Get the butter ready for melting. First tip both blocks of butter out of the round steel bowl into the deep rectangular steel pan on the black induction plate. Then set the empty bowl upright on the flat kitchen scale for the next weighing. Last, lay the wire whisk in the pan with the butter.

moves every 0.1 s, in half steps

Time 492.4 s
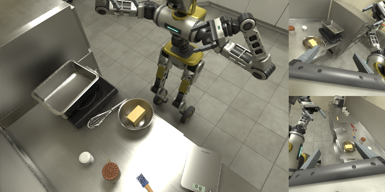C557 R475631462548549427432468434110e427667529 L547649420409542507501487599110e635685403

R500500500500500500460
R503510492501502502460
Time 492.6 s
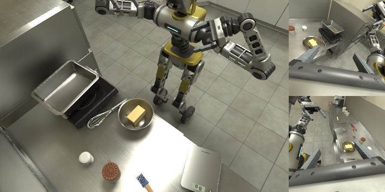C557 R475631462548549427432468434093e427667529 L547649420409542507501487599110e635685403

R507528478502504504460
R513550460501506506482
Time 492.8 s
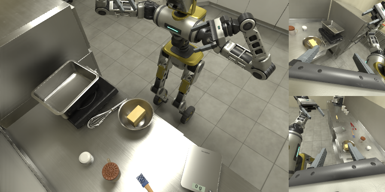C557 R476635459545550426431467435059e427668529 L547649420409542507501487599110e635685403

R517568446502510508500
R520580438503512510500
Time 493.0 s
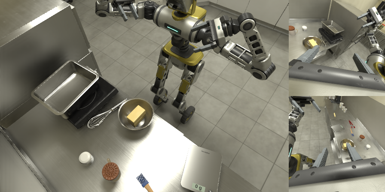C557 R478643452540552425430465438059e426670527 L547649420409542507501487599110e635685403

R523584435503512510500
R522584433504512512500
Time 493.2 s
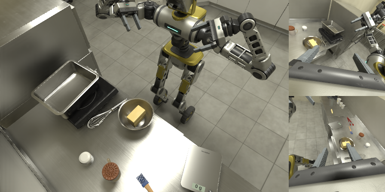C557 R481653445535555424428463441059e426673525 L547649420409542507501487599110e635685403

R520584434504512512500
R521584435501512511500
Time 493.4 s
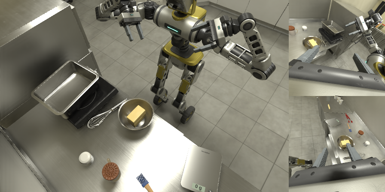C557 R483662437528557423428460444059e427674521 L547649420409542507501487599110e635685403

R521584435501512511500
R521584435504512512500
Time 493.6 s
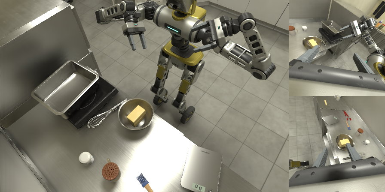C557 R486672430523559422427457447059e427677516 L547649421409542506501487599110e635685403

R522584433504512512500
R522584433503512510500
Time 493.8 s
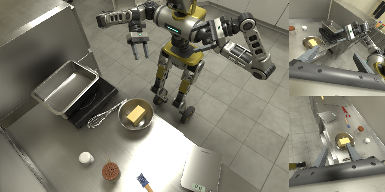C557 R488681422517561422427455449059e429679509 L547649420409542506501487599110e635685403

R520584434503512510500
R518584435504512512500
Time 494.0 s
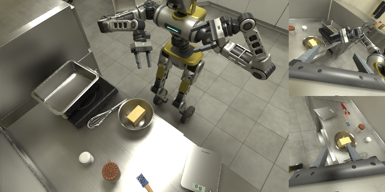C557 R491691415511562422426453452059e431682502 L547649420409542506501487599110e635685403

R520584434504514512500
R520584434504514512500
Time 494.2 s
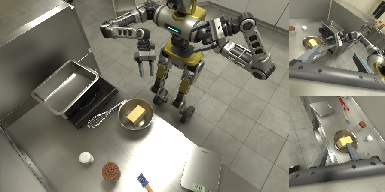C557 R493700408504563423426450455059e435685494 L547649420409542506501487599110e635685403

R518582435503512510500
R515576436502510508500
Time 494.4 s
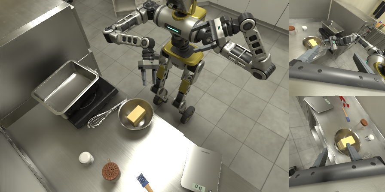C557 R495707403500564423426448457059e440688488 L547649420409542506501487599110e635685403

R510568441502508508500
R505552453501506506500
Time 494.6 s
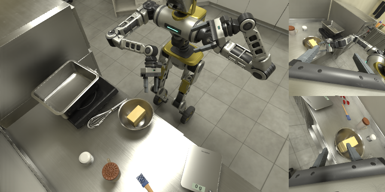C557 R497716395495565424427446459059e444691483 L547649420409542506501487599110e635685403

R501536466
R498520479500502500500
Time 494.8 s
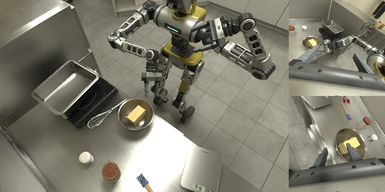C557 R497719391494564424427445459059e446693480 L547649420409542506501487599110e635685403

R498508492500502500500
R499502498
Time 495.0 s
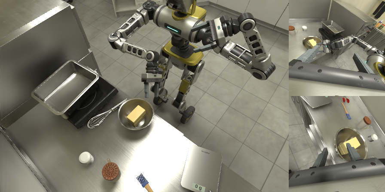C557 R497720391493564424427445460059e447694480 L547649420409542507501487599110e635685403

hold
R498500501500500500481
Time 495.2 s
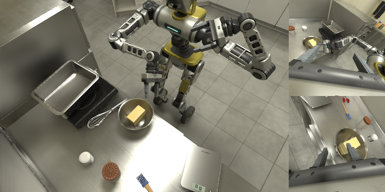C557 R497720391493564424427445460059e447694480 L547649420409542507501487599110e635685403

R498510496
R496528488
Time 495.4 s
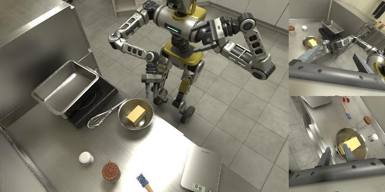C557 R497722390493564424427445460040e447694480 L547649421409542507501487599110e635685403

R496546475
R493560459
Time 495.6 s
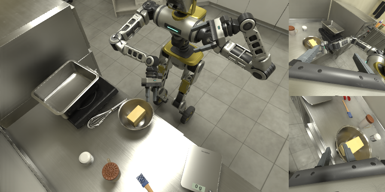C557 R496727387494565424427445460040e448697479 L547649420409542507501487599110e635685403

R492560450
R494552449
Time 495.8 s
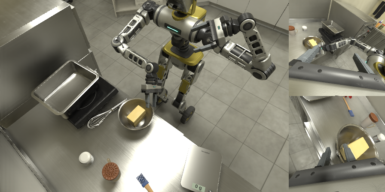C557 R495734381493565424427445460040e451700478 L547649420409542507501487599110e635685403

R496538457500500500500
R497528468
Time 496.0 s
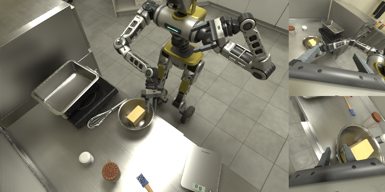C557 R495738376493565424427445460040e454702476 L547649420409542507501487599110e635685403

R497516481
hold
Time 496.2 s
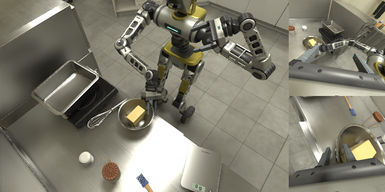C557 R495739375493565424427445460040e456702475 L547649420409542507501487599110e635685403

hold
R500500500500500500460
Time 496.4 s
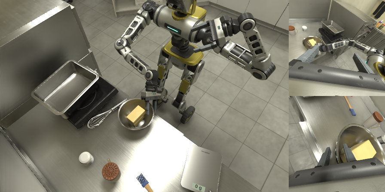C557 R495739375493565424427445460040e456702475 L547649420409542507501487599110e635685403

hold
hold
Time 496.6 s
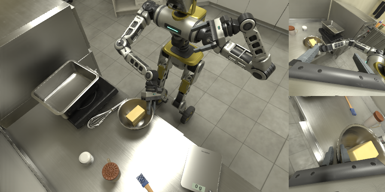C557 R495740375494565424426446460022e456702475 L547649420409542507501487599110e635685403

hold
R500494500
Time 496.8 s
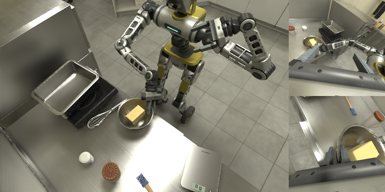C557 R495740375494565424426446459022e456702475 L547649420409542507501487599110e635685403

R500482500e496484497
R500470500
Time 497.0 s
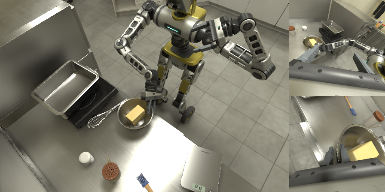C557 R495738375495565425426447459022e455701475 L546649420409542507501487599110e635685403

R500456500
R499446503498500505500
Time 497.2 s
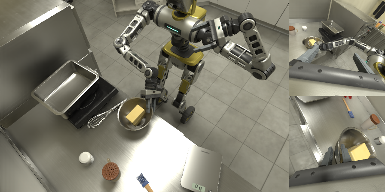C557 R495732375494565424426446460027e455699474 L547649420409542507501487599110e635685403

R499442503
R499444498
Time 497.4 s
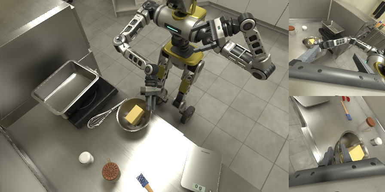C557 R495726375493565424427445460029e454695474 L547649420409542507501487599110e635686403

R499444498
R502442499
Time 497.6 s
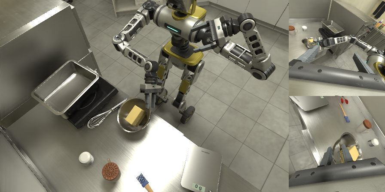C557 R495721375493565424427445460031e454692473 L547649420409542507501487599110e635686403

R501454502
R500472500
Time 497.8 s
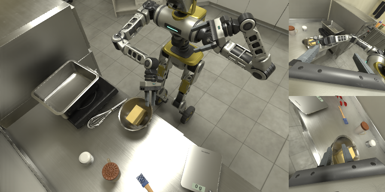C557 R495715375493565424427445460031e454689472 L547649420409542507501487599110e635686403

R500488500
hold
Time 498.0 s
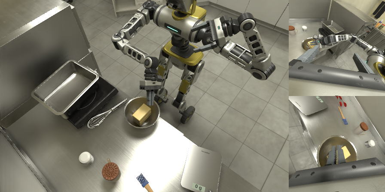C557 R495714375493565424427445460000e454688472 L547649420409542507501487599110e635686403

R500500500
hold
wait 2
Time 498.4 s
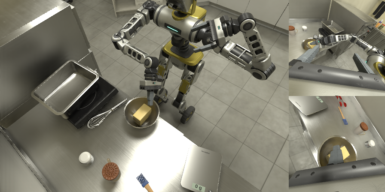C557 R495714375493565424427445460000e454688472 L547649420409542507501487599110e635686403

R511502508500508500540
R524506517500516500540
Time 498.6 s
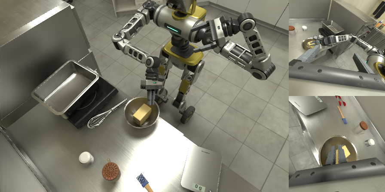C557 R496714376491565424426445462009e455688472 L547649420409542507501487599110e635686403

R538512526500524500540
R545514531502530499511
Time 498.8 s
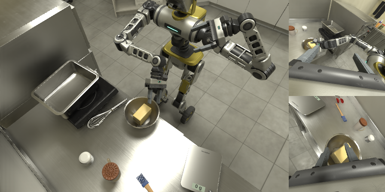C557 R501716379482565426422445471050e457689470 L547649420409542507501487599110e635685403

R545512531502532499500
R541512528500528500500
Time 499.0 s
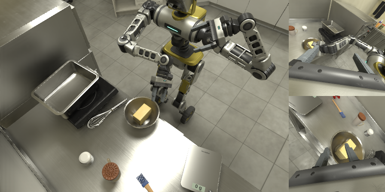C557 R505717382476565428419446478050e462689467 L547649420409542507501487599110e635685403

R531508522500520500500
R520504517500514500500e522488486
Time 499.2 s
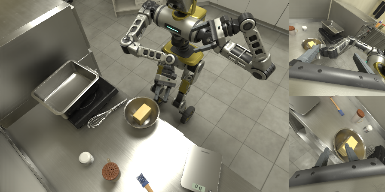C557 R509718385469565431417446486050e466690464 L547649420409542507501487599110e635685403

R509504509500508500500
hold
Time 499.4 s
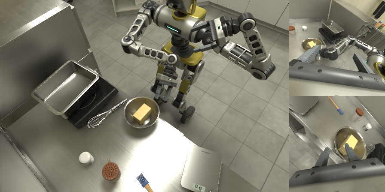C557 R510718386468565431417445488050e468688464 L547649420409542507501487599110e635685403

hold
hold
R496520493501500502490
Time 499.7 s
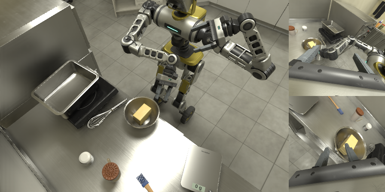C557 R510718386468565431417445488050e468688464 L547649420409542507501487599110e635686403

R491540482
R485558467
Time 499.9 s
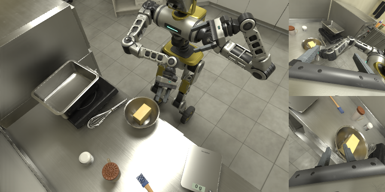C557 R509721385467565431418445487040e468690464 L547649421409542507501487599110e635686403

R480566456502500499500e512510496
R477562451e515504495
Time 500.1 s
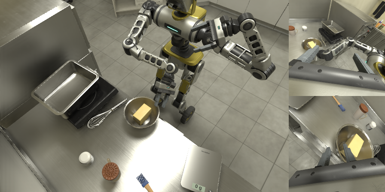C557 R507730379467566432417445487040e470692463 L547649420409542507501487599110e635685403

R477548451e521508492
R483538462
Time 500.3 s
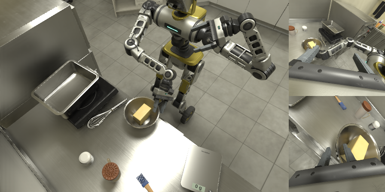C557 R505735375467566432417445487040e472693462 L547649420409542507501487599110e635685403

R489524474
R494512488
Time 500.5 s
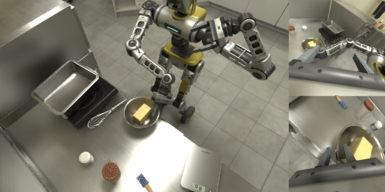C557 R503739370467566432417445487040e474694462 L547649420409542507501487599110e635685403

hold
hold
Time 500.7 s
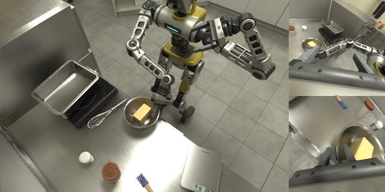C557 R502739370467566432417445487040e474694462 L547649420409542507501487599110e635685403

R500500500500500500460
hold
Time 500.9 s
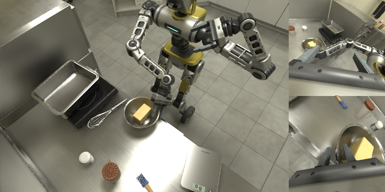C557 R502739370467566432417445487035e474694462 L547649420409542507501487599110e635685403

hold
hold
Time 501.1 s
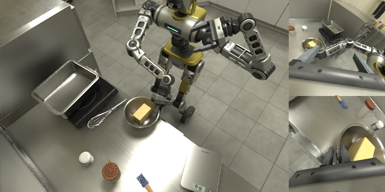C557 R503740370468566432417446487022e474694462 L547649420409542507501487599110e635685403

R498494501
R500482500
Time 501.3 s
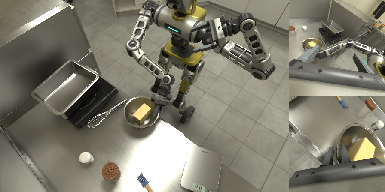C557 R502740370468566432417446487022e474694462 L547649420409542507501487599110e635685403

R500464500
R500446500
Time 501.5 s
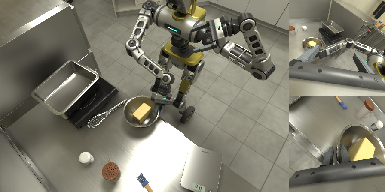C557 R502737370468566432416447487022e473693462 L547649420409542507501487599110e635685403

R501436502498500505500
R499442503
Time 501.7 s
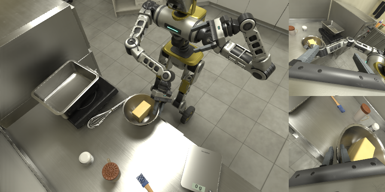C557 R502732370468566432416447487022e473690462 L547649420409542507501487599110e635685403

R500456500
R500476500
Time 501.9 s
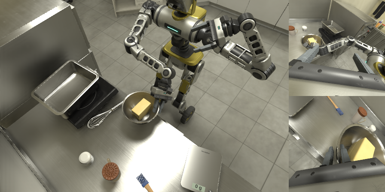C557 R503725370468566432417446487022e472687461 L547649420409542507501487599110e635685403

hold
hold
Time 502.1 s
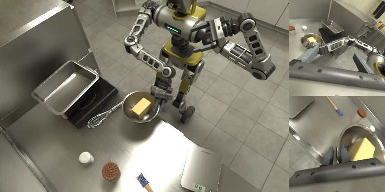C557 R503724370468566432417446487022e472687461 L547649420409542507501487599110e635685403

R498498501500500504500
R496496502
R482486509
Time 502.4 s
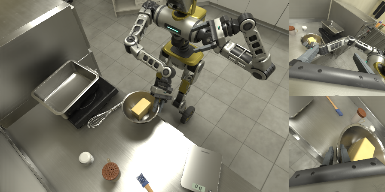C557 R502724370468566432417446487022e472687461 L547649420409542507501487599110e635685403

R464474518500502504500
R442462527500504500500
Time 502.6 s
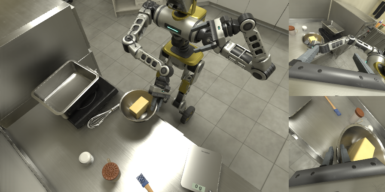C557 R498722372467566432417446488022e468685463 L547649420409542507501487599110e635685403

R429452532499504498500
R417446535499504498500
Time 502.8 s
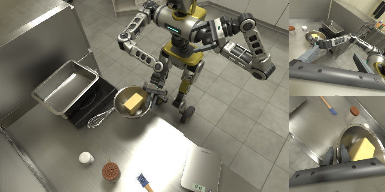C557 R491717375468566433415448489022e461683467 L547649420409542507501487599110e635686403

R416444538500506496500
R418442537499506494500
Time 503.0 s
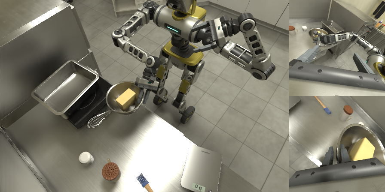C557 R483713378468567433414450491022e454681472 L547649420409542507501487599110e635686403

R419442535499504494500
R418440533498506492500
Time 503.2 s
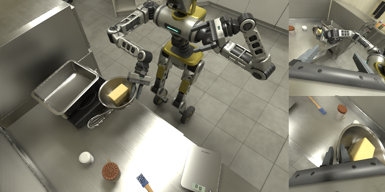C557 R474707382469568433412453493022e447679478 L547649420409542507501487599110e635686403

R418438533497506490500
R418438533497506490500
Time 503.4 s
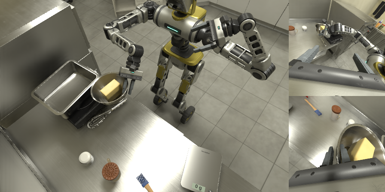C557 R463699386472569433409459495022e442677483 L547649420409542507501487599110e635686403

R417440531497506490500
R417442531497506490500
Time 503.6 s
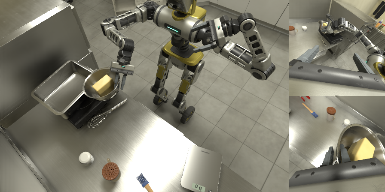C557 R453692390475570433407464498022e438675489 L547649420409542507501487599110e635686403

R414444530496506488500
R412452529495506485500
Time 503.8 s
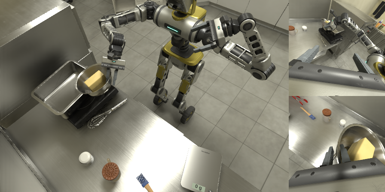C557 R444686393477571433405470500022e435674494 L547649420409542507501487599110e635686403

R409464528494506483500
R410478526493508481500
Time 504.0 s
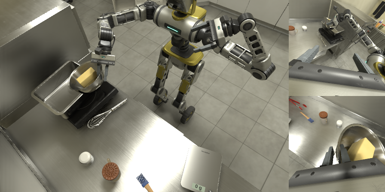C557 R434683396482571432403478503022e433674498 L547649420409542507501487599110e635686403

R416484520489510479500
R437484509485510474500
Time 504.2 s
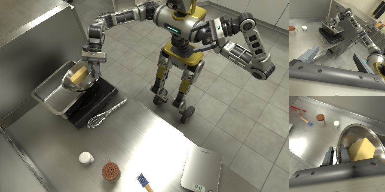C557 R426682398485570430401485506022e432676501 L546649420409542507501487599110e635686403

R462482499484510472500
R475480495485512474500
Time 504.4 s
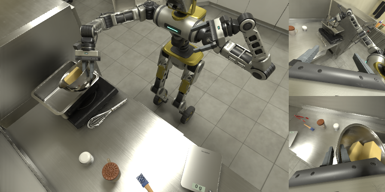C557 R419680398492566425401501511022e431677503 L546649420409542507501487599110e635686403

R480476492485512474500
R479476495484510472500
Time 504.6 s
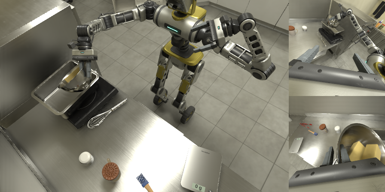C557 R417677397496562422402513515022e431678502 L547649420409542507501487599110e635685403

R477478498482510473500
R471480501480512474500
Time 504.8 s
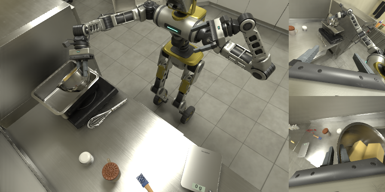C557 R414675397500557418405525518020e431679503 L546649420409542507501487599110e635685403

R469482505480512474500
R468482507480510474500
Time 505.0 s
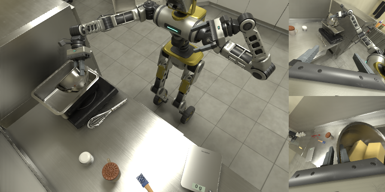C557 R412674397501552414408534519020e430681504 L546649420409542507501487599110e635685403

R465484511480510474500
R462486513480512474500
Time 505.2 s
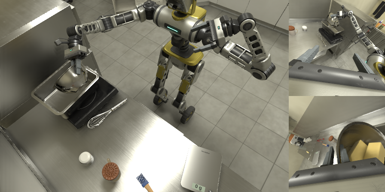C557 R407672398504542410415549519020e430684506 L546649420409542507501487599110e635685403

R462488517479512477500
R461488520478510475500
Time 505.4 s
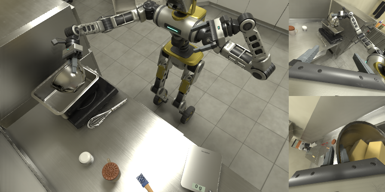C557 R402671399503535406421558519019e429686508 L546649420409542507501487599110e635685403

R460490523478510475500
R459490525477510476500
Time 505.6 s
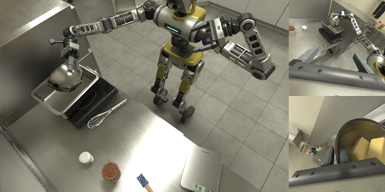C557 R397670402503526404429568516018e429689510 L546649420409542507501487599110e635685403

R461490529475512477500
R460490532475512477500
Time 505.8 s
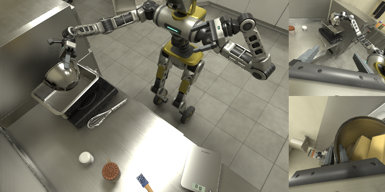C557 R393670405501517401436576512017e429693512 L546649420409542507501487599110e635686403

R459490534475510477500
R460490536475510477500
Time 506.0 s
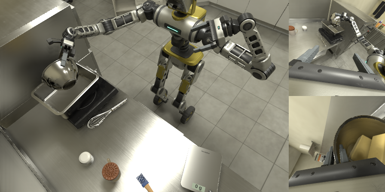C557 R388669408498507400444583507017e429696515 L546649420409542507501487599110e635686403

R463490537473510478500
R468488534471510479500
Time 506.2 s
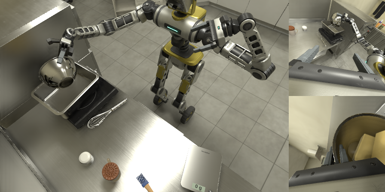C557 R384668412494497400453588500016e430700517 L546649420409542507501487599110e635685403

R472490532474512480500
R476492528476510483500
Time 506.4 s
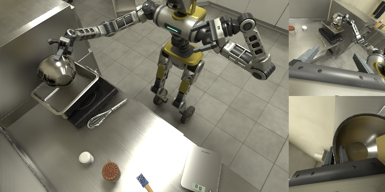C557 R380667416489488401460591493016e430703519 L546649420409542507501487599110e635685403

R482496522479508486500
R489500514485506488500
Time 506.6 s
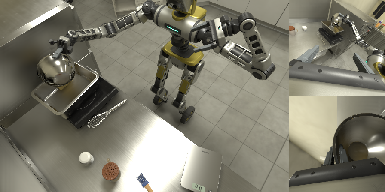C557 R379666418486482403464592488016e431707520 L547649420409542507501487599110e635685403

R494500510489504492500
R498500505
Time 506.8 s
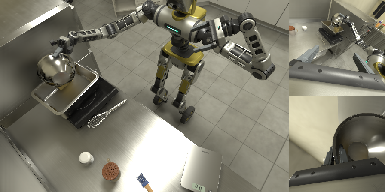C557 R377666420483478404467593484016e432708521 L547649420409542507501487599110e635686403

R498500501497500499500
hold
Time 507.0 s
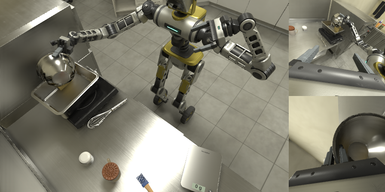C557 R377666420483476404468593483016e432709520 L547649420409542507501487599110e635686403

hold
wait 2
R502498499
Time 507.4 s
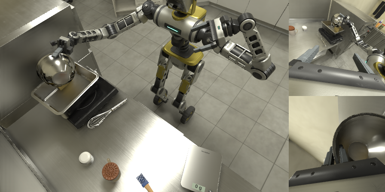C557 R377667420483476404468593483016e432709520 L547649420409542507501487599110e635686403

R504496498
hold
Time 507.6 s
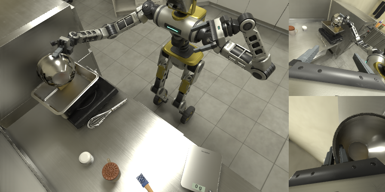C557 R377666420483476404468593483016e432709520 L547649420409542507501487599110e635686403

hold
hold
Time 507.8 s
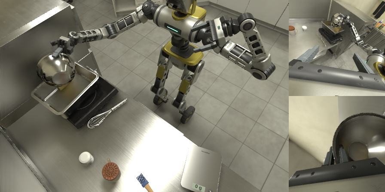C557 R377666420483476404468593483016e432709520 L547649420409542507501487599110e635686403

R510494488504496503500
R520490474510490506500
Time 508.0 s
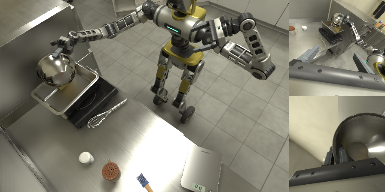C557 R379666418485478403467593484016e432708520 L547649420409542507501487599110e635686403

R532482461516484510500
R541476457522482513500
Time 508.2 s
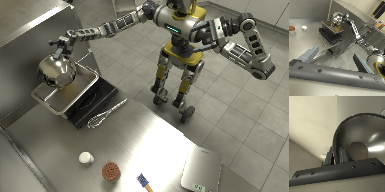C557 R383664413493485401464593489016e431704517 L547649420409542507501487599110e635685403

R548474467524480517500
R554474482523478520500
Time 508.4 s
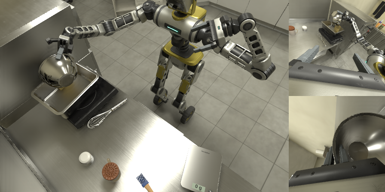C557 R387662411499492400460591493016e429698515 L547649420409542507501487599110e635685403

R561480492522478520500
R568488497522478520500
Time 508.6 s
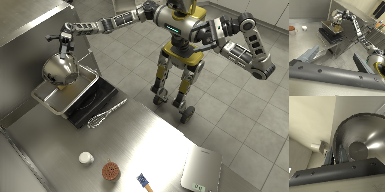C557 R395659409510504401452588499016e429693514 L547649420409542507501487599110e635685403

R574500500522478520500
R576508504520478521500
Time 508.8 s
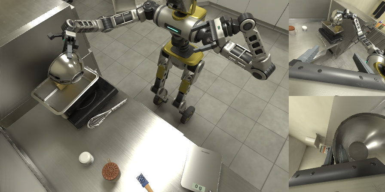C557 R404660410517513402445583502016e428691514 L547649420409542507501487599110e635685403

R579516505518476522500
R580518507518476522500
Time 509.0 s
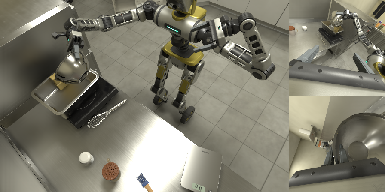C557 R413662410525522406438578502016e428690515 L547649420409542507501487599110e635685403

R582518507518476522500
R583520509516476523500
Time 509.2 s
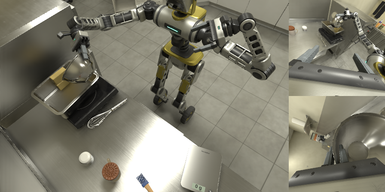C557 R422664411531531410431572501016e428688516 L547649420409542507501487599110e635685403

R581524510514476524500
R580524511513476525500
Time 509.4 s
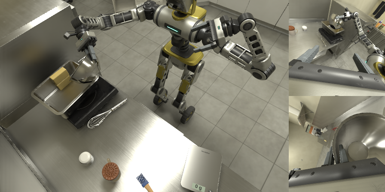C557 R431667413535539415425566499016e427688516 L547649420409542507501487599110e635685403

R582524512511474526500
R583524514511474526500
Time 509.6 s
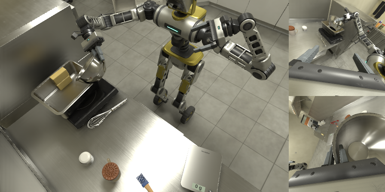C557 R440670414539546420419558493016e428687515 L547649420409542507501487599110e635685403

R580526516509474527500
R577528515507474528500
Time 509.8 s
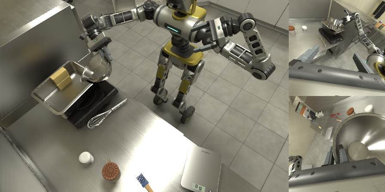C557 R449673416542553426414549487016e428687515 L547649420409542507501487599110e635685403

R577532515506474529500
R575536516505474527500 L499502498500500500460
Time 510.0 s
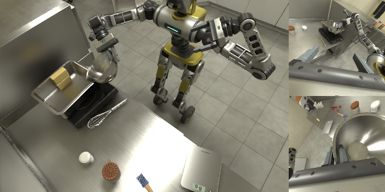C557 R457677418543559431411540479016e428687514 L547649420409542507501487599109e635685403

R573542516502474526500 L488514490501496497460
R573548516502474526500 L475530481502494495464
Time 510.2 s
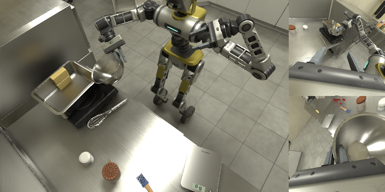C557 R466682420543564436410531470016e428687513 L545651419410543505499487599070e635686403

R571550516500474527500 L459546472502490490500
R568550515498474528500 L449560461503486487500
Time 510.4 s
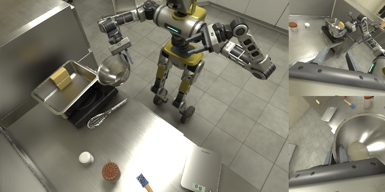C557 R472686421543567439410524464016e428688512 L541655416411546503496486599060e635685403

R565552514496474527500 L442566456504484487500
R565552514496474527500 L439568455503484485500
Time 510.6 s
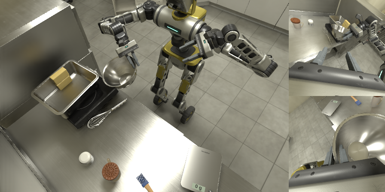C557 R481694423541571443413512452016e429690510 L533665410414552498488484598060e636682404

R563550513493474526500 L438570453503484485500
R560550512490474525500 L440570452503484485500
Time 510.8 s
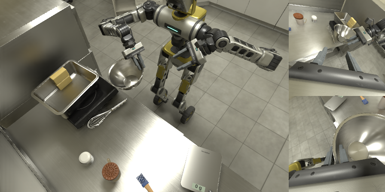C557 R488699424539574445418502443016e430691508 L526673405418557494481484597060e637673406

R558550509490474525500 L439570455503484487500
R556548508489476526500 L440568457503484487500e456386502
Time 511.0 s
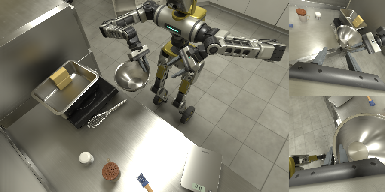C557 R494705425538575446424492435016e431693506 L520680400422561489475484595060e636660407

R550544506489478522500 L445560463502488490500
R542538503490480516500 L451550474502492495500
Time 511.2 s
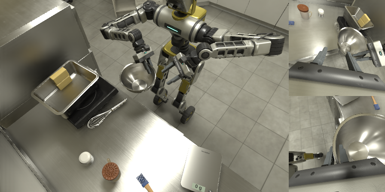C557 R500710426536576446431483430016e432695504 L514687396424564487471484594060e629649406

R530526502491486513500 L462536483501494497500
R521516501494492510500 L474524489501496497500
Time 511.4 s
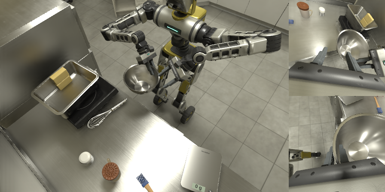C557 R503713426536576445435478427016e433696502 L510691395425565486469484594060e623643405

R512508501 L486512494
R503502501499498503500
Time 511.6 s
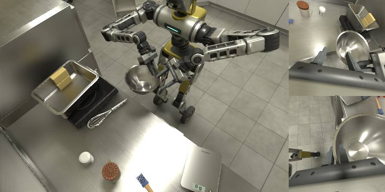C557 R504713426535576446436477427016e434696501 L509692394426565486468484594060e620641405

hold
L501498502
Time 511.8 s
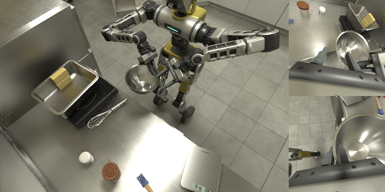C557 R504713426535576446436477426016e434696501 L509692394426565486468484594060e620641405

hold
hold
R497500499
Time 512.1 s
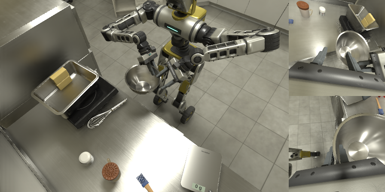C557 R504713426535576446436477426016e434696501 L509692394426565486468484593060e620641405

hold
R497500499
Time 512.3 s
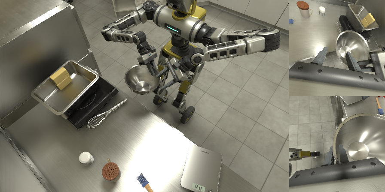C557 R503713426535576446436477426016e433696501 L509691394426565486468484593060e620641405

hold
hold
hold
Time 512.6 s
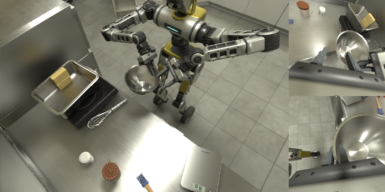C557 R503714426535576446436477426016e433696501 L509691394426565486468484593060e620641405

L484514495499500503480
L466528490497500504500
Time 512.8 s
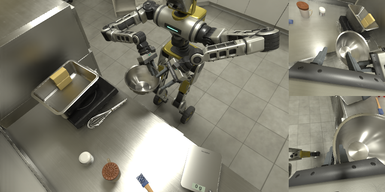C557 R503713426535576446436477426016e433696501 L508693394425565486468484594055e619640405

L446544487497500504500e427472481
L435556486498500505500e417500461
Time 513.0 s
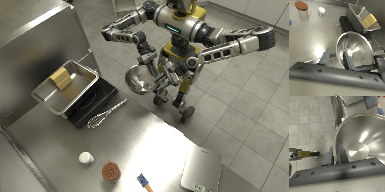C557 R503713426535576446436477426016e433696501 L502697392424564485468485594040e611636403

L436556488499500507500
L444548486499500507500
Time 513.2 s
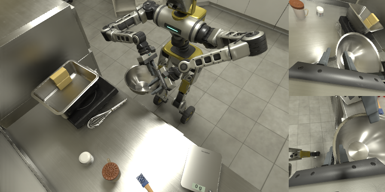C557 R503714426535576446436477426016e433696501 L494704391423562485469485594040e602640397

L458536488498500505500
L471524492497500504500
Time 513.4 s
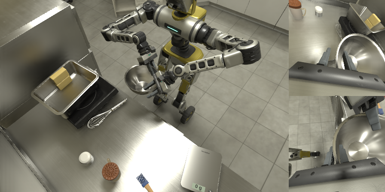C557 R503714426535576446436477426016e433696501 L489708390422561485470485594040e598645393

L485510497
hold
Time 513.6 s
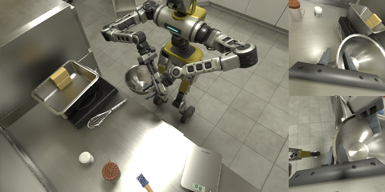C557 R503713426535576446436477426016e433696501 L487710389421560484470485594040e596647391

L500500500
L500500500500500500460
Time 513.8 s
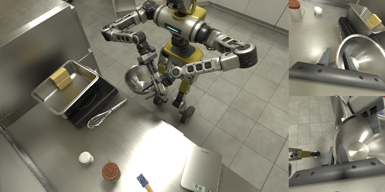C557 R503713426535576446436477426016e433696501 L487710389421560484470485594040e596647391

hold
hold
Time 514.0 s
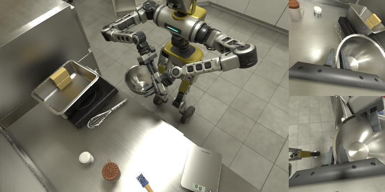C557 R503714426536576446437477426016e433696501 L487710390421560485470485594018e596647391

hold
hold
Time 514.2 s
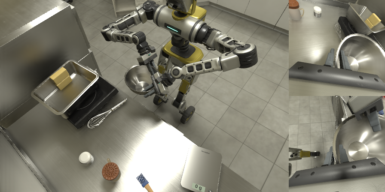C557 R503713426536576446437477426016e433696501 L487710390421560485471485594018e596647391

hold
R501500502500502500524
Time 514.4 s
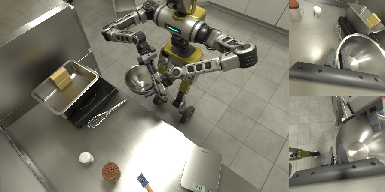C557 R503713426536576446437477426016e433696501 L487710390421560485471485595018e596647391

hold
hold
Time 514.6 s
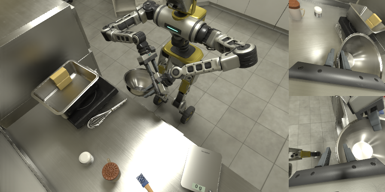C557 R503713426536576446436478426040e433696501 L487710389421560484470485594017e596647391

hold
L501498502501500502500
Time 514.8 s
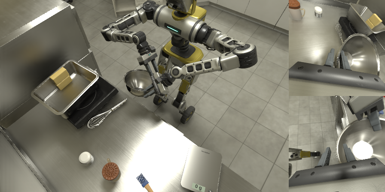C557 R503713426535576446436477426040e433696501 L487710389422560484470485594017e596647391

hold
R496490506 L500500500
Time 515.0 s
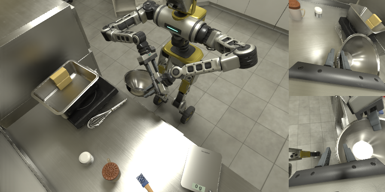C557 R503713426535576446436477426040e433696501 L487710389421560484470485594017e596648391

R488474517
R479452529
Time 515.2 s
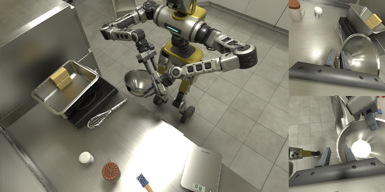C557 R501709429535576446436477427040e433695503 L487710389421560484470485594017e596648391

R472432541
R465432538500508500500 L510500493502496499500
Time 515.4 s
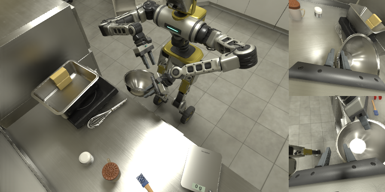C557 R498701433535576445435477427040e430691506 L488710389421560484469485594017e596648391

R460450518501522497500 L524502477502490499500
R461478498504532494500 L541504457501482502500
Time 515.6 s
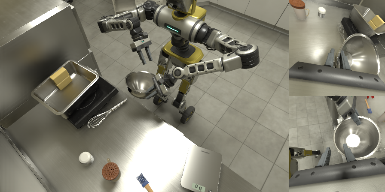C557 R494697435532576443430478432040e429687509 L490710387422560481466485593017e598648391

R464504482504536494500 L557508440503474501500
R469520473502538495510 L569510429504468500500
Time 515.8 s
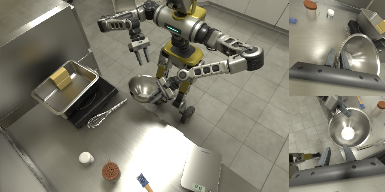C557 R490697433525576440421481442040e429687510 L496711380424560474457485589017e605651391

R469524473504538494500 L575510423502466499500e560526512
R469524473504536495500 L577510423502464499500
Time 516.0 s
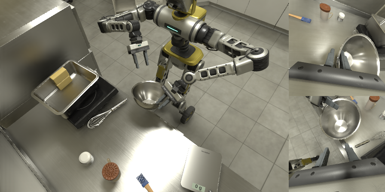C557 R486701429516576438411484457050e429688509 L507713370430561462443484581017e612654393

R469524475503536496500 L575512423502464499500
R468524476502538495500 L577512423503466501500
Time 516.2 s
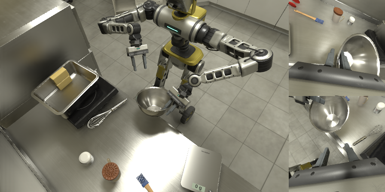C557 R482704426509577437406486470050e430688508 L515714361436561454433484572017e618658394

R468524476502538495500 L577510423503466501500
R469524475502536495500 L578510424502464499500
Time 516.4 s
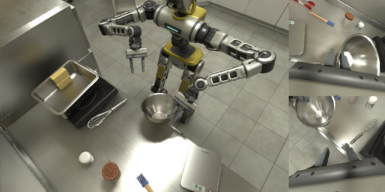C557 R479706423501577436402488484050e430689506 L524715352443561446424483562017e623662396

R468524476504536494500 L578510424502464499500
R469524478504538494500 L580510423502464499500
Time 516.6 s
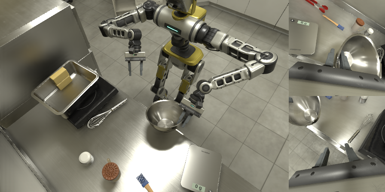C557 R475709421494578438400491498050e431690504 L533717344451562439416484551017e627666398

R469524478503538496500 L580512423503466501500
R470524477503536496500 L578510424503466501500
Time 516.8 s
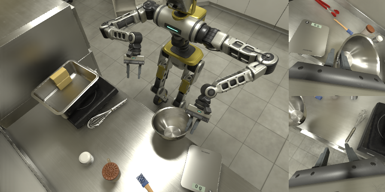C557 R472712418486579440401492512050e432691502 L542718335459563434410483539017e629669399

R470524477502536495500 L579510426502466499500
R469524478504538494500 L579510426502464499500
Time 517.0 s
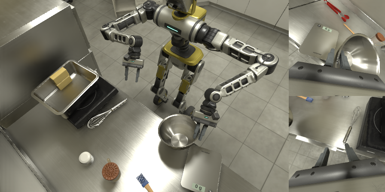C557 R468715415480580443404495526050e434692499 L551719327469564429405484527017e630671400

R469524478504538494500 L579510426502464499500
R469524478502536495500 L580510428502466499500
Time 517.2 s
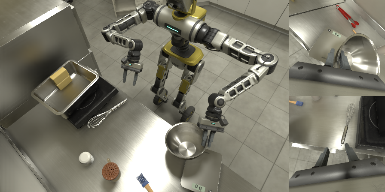C557 R465717413474581448408496540050e435693496 L560721319480564426402484513017e630670399

R469524480502536495500 L578510429501466502500
R471524479502536495500 L572508434501468502500
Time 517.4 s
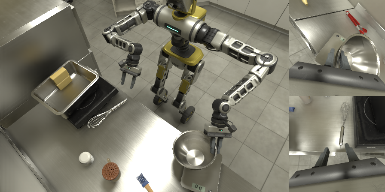C557 R461720410469582453415498553050e437694493 L569722311489565424401484500017e629669398

R469526480503538496500 L563508443500472500500
R469528480504534495500 L552506456500478500500
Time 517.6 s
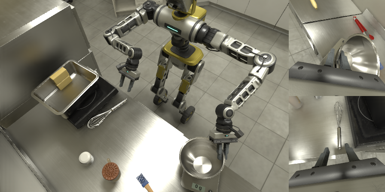C557 R459722409465583457421498562050e439695490 L574723306496565424402484492017e626667397

R470534477502530495500 L536502468500484500500
R472536481501524497500 L520500481500490500500
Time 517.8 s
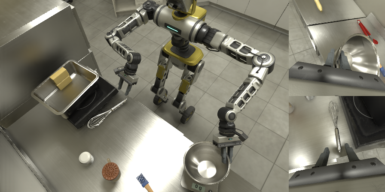C557 R456726406462584463429499571050e441696487 L579723302501565424402484486017e624666396

R478532484501514497500 L507498492
R486522489499506498500 L502498499
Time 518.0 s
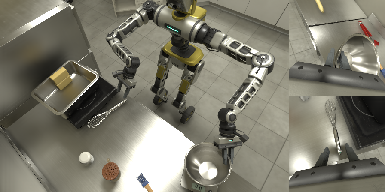C557 R453730404460585465434500575050e443697486 L580723301502565424402485484017e623666395

hold
R499500498
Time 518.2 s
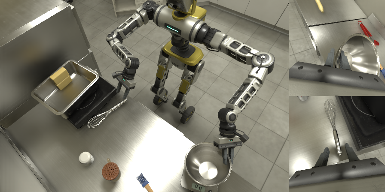C557 R452731404460585465434500575050e443698486 L580723301502565424402485484017e623666395

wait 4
R501500502
hold
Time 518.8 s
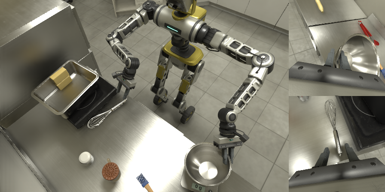C557 R452731403460585465434500575050e443698486 L580723301502565424402485484017e623666395

R501500502
hold
hold
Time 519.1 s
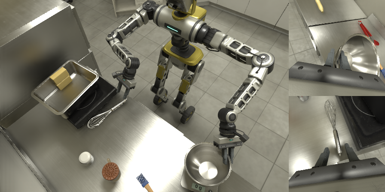C557 R452731404460585465434500575050e443698486 L580723301502565424402485484017e623666395

R493514495 L498506505504500507500
R484530486 L497516508507498514500
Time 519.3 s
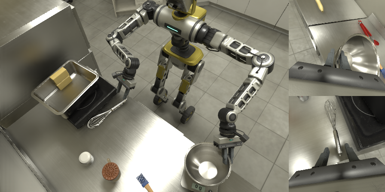C557 R452732403460585465434500575050e443698486 L580724302501566425403483484017e624666396

R477548478 L498524510512498519500
R471558474 L499530512513498520500
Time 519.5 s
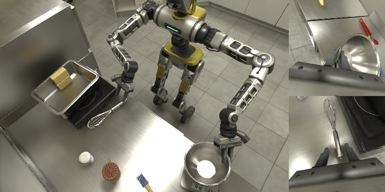C557 R450735401460585465434500575050e444700486 L579726303498568427404479483017e625667396

R472558476 L499528512512498519500
R476552479 L498522510511500517500
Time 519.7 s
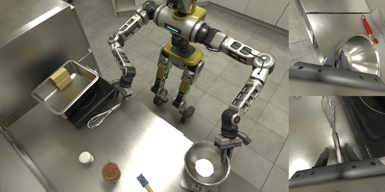C557 R447742398460585465434500575050e445702485 L579729304494571430406473481017e626669396

R480538483 L497518508509500513500
R486524489 L499512507505498511500
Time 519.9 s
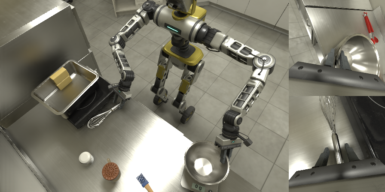C557 R444748396460585465434500575050e446704484 L579732305489574434408468479017e626669397

R494514496 L497506504
L498500501502500504500
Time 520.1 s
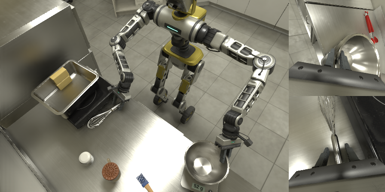C557 R443750395460585465434500575050e447704484 L579733306487574434409465478017e627670397

hold
hold
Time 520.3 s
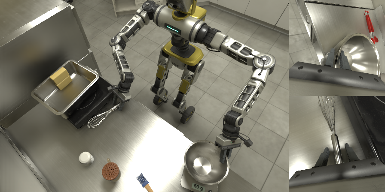C557 R443750395460585465434500575050e447704484 L579733305487575435409465478017e627670397

hold
R500498500500500500460 L500498500498500501523
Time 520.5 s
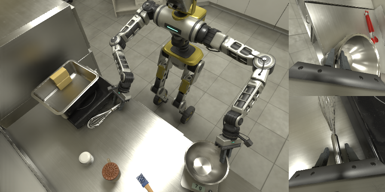C557 R443750395460585465434500575050e447704484 L579733305487575435409465478017e627670397

R499498498500500500460
R500500500500500500470
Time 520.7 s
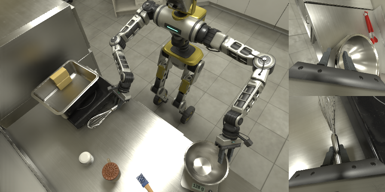C557 R443750395460585465434500575019e447704484 L579733305487574434409465478040e627670397

R500500500 L501502502
hold
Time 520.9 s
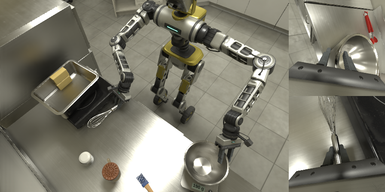C557 R443750395460585465434500575019e447704484 L579733306487574434409465478040e627670397

hold
L501494506
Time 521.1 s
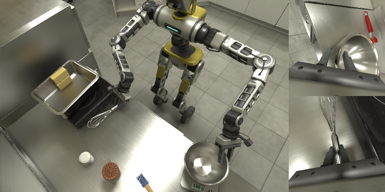C557 R443750395460585465434500575019e447704484 L579733306487574435409465478040e627670397

L502482517
L506464530
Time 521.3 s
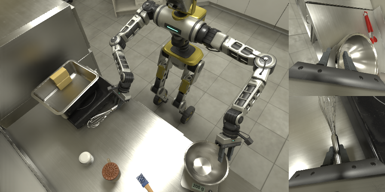C557 R443750395460585465434500575019e447704484 L579732307487574435409465478040e629671398

L511446544
R500492500 L511434548
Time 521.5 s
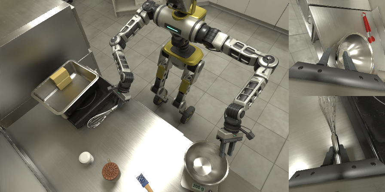C557 R443750395460585465434500575019e447704484 L580725312487574434409465478040e635677403

R500478500 L508428547
R500458500 L507428535
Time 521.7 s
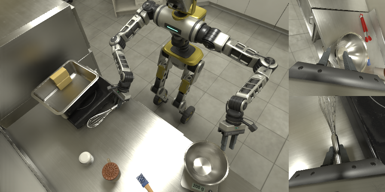C557 R443748395460585465434500575019e447703484 L581717317487574434409464478040e638684406

R500442500 L504434516502500499500
R500436500 L502446504
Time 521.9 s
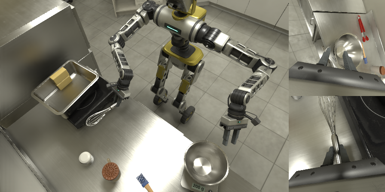C557 R443742395460585465434500575019e446700484 L582710320487574435409465478040e638685406

R500444500 L500458500
R500454500 L500474500
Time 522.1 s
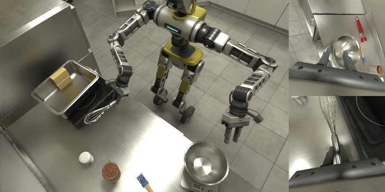C557 R443735395460585465434500575019e445697483 L582705320487575435409465478040e637683405

R502464499
R500478500
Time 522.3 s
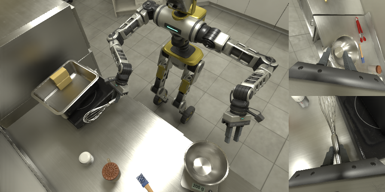C557 R443731395460585465434500575019e445695483 L582703320487575435409465478040e637682405

hold
L500500500
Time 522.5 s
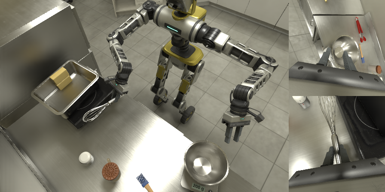C557 R443730395460585465434500575019e445695483 L582704320487575435409465478040e637682405

R500500500
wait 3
L500502500
hold
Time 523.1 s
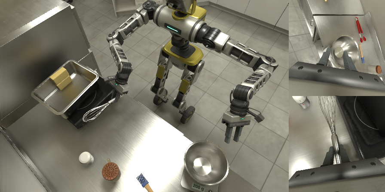C557 R443730395460585465434500575019e445695483 L582704319487575435409465478040e637682405

hold
hold
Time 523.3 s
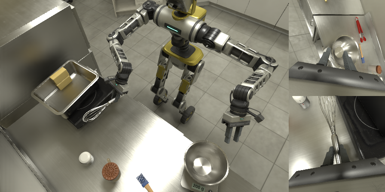C557 R443730395460585465434500575019e445695483 L582704319487575435409465478040e637682405

R493480504
R481460507
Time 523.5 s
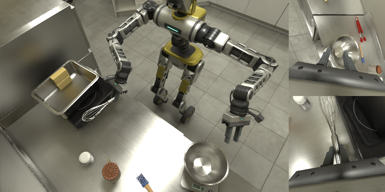C557 R442729395460585465434500575019e444694483 L582704319487575435409465478040e637682405

R471438513502502499500
R462422517502504499500
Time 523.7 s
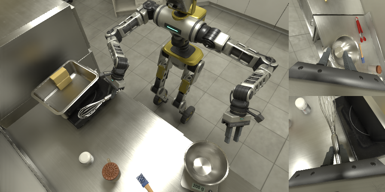C557 R438720397460585466435500576019e443691484 L582704319487575435409465478040e637683405

R455414521503506496500
R446418525502508495500
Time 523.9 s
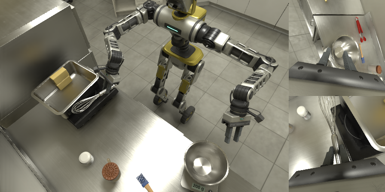C557 R434712399461586468436500577019e442686485 L582704319487575435409465478040e637683405

R432434530504510494500
R422450535505512493500
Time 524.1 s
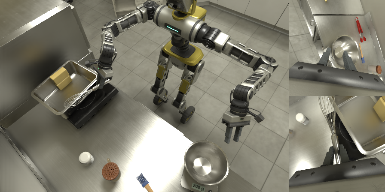C557 R427705402462587470439501579019e440681486 L582704320487575435409465478040e637683405

R413466540505516493500
R409478542505518493500
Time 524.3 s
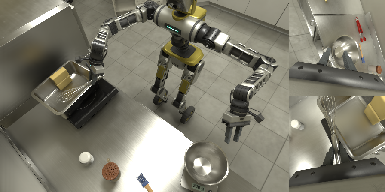C557 R415700408463590475446501584019e439678488 L582704320487575435409465478040e637683405

R407486543506518490500
R407490543506518490500
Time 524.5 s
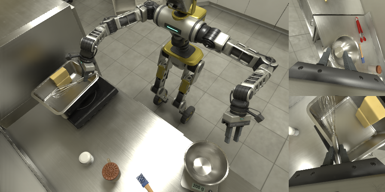C557 R404699412466592480451501587019e438675489 L582704320487575435409465478040e637683405

R407498543506518490500
R413512540505518493500
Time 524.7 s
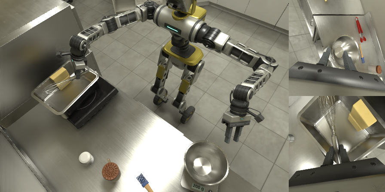C557 R394699417469594485458501591019e439672488 L582704320487575435409465478040e637683405

R434546529504514495500
R460578518503508496500
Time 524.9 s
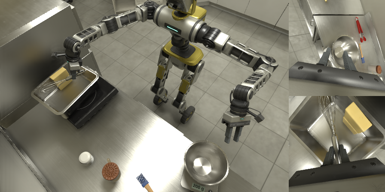C557 R388705420470595488462500592019e440671486 L582704320487575435409465478040e637683405

R479590508
R492586502
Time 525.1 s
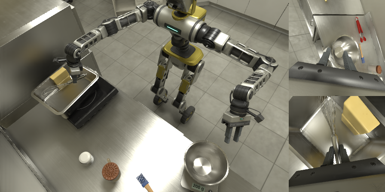C557 R386715421470595488462500593019e439677487 L582704319487575435409465478040e637683405

R500574500
R502564499
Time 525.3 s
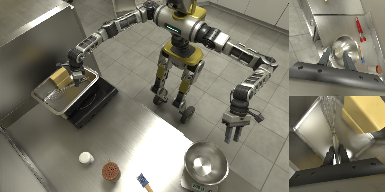C557 R386723421470595488462500593019e438681489 L582704319487575435409465478040e637683405

R500550500
R500536500
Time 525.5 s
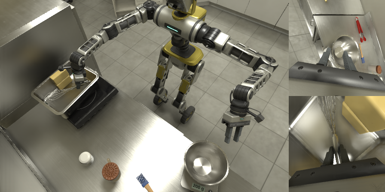C557 R386728421469594488462500593019e438685490 L582704320487575435409465478040e637682405

R501520502
hold
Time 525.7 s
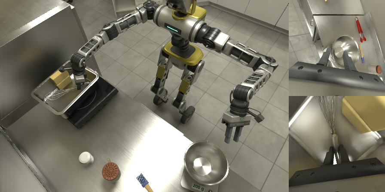C557 R386730421469594488462500593019e438686490 L582704319487575435409465478040e637682405

R500502500
hold
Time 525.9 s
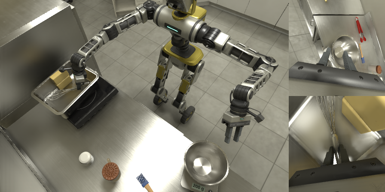C557 R386730421470594488462500593019e438686490 L582704320487575435409465478040e637682405

hold
R500498500500500500517
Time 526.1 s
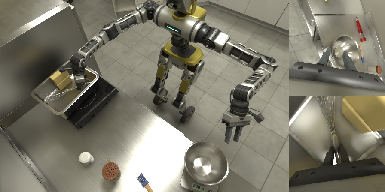C557 R386730421470594488463500593021e438686490 L582704320487575435409465478040e637683405

hold
hold
hold
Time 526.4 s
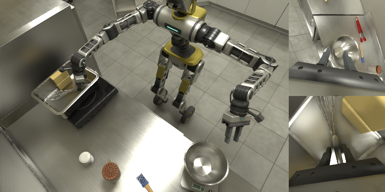C557 R386730421469594488463500593036e438686490 L582704320487575435409465478040e637682405

R503498501
R505486502
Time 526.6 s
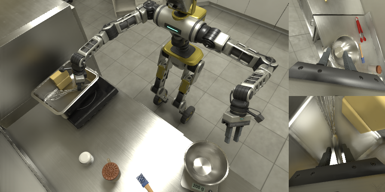C557 R386730421470594488463500593036e438686490 L582704319487575435409465478040e637682405

R509472504
R514456506
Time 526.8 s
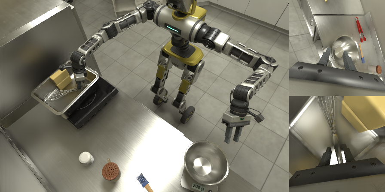C557 R387726421469594488463500593036e437685491 L582704319487575435409465478040e637682405

R519442506
R522428509
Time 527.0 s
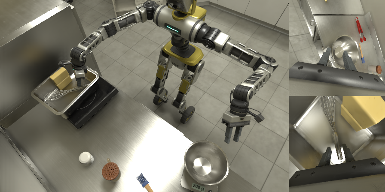C557 R389718422469594488463500593036e436683493 L582704320487575435409465478040e637682405

R524416508502502499540
R520412508502502499540
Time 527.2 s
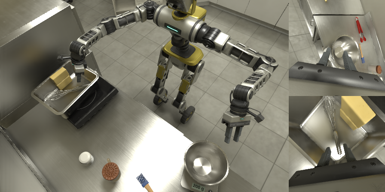C557 R392709423469595488463499593056e435679493 L582704320487575435409465478040e637682405

R514412506500500500539
R506420504
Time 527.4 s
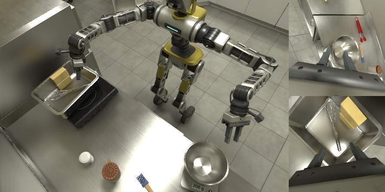C557 R393699424469594488463500593080e436674493 L582704320487575435409465478040e637682405

R503432501
R502450499
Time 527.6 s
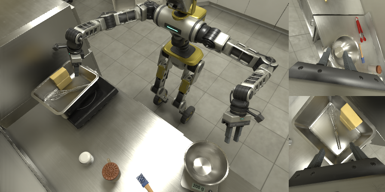C557 R394692424469594488463500593080e438669491 L582704319487575435409465478040e637682405

R500466500
R500484500
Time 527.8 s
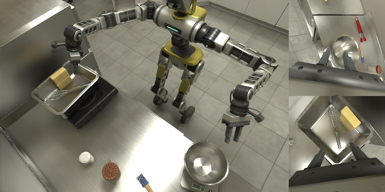C557 R394689424470594488463500593080e439666490 L582704320487575435409465478040e637682405

hold
hold
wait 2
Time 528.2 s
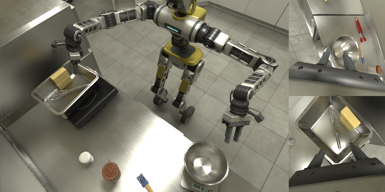C557 R394689424469594488463500593080e439666490 L582704320487575435409465478040e637682405

R497500499
hold
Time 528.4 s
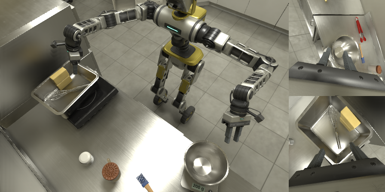C557 R393689424469594488463500593080e439666490 L582704320487575435409465478040e637682405

R500500500
hold
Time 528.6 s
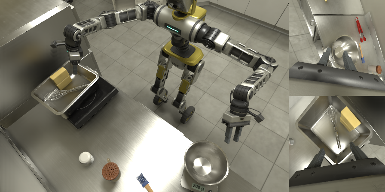C557 R393689424469594488463500593080e439666490 L582704319487575435409465478040e637682405

hold
hold
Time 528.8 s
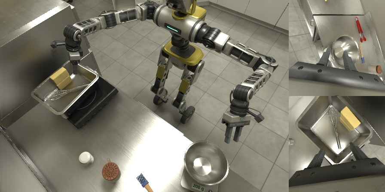C557 R393689424469594488463500593080e439666490 L582704320487575435409465478040e637682405

hold
hold
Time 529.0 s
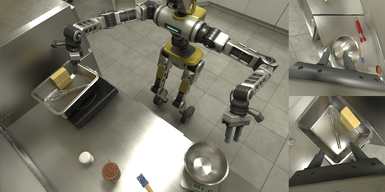C557 R393689424469594488463500593080e439666490 L582704320487575435409465478040e637682405

hold
hold
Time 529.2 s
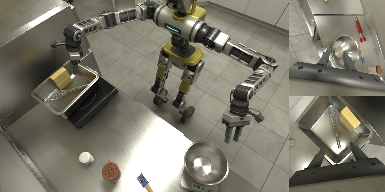C557 R393689424469594488463500593080e439666490 L582704320487575435409465478040e637682405

done
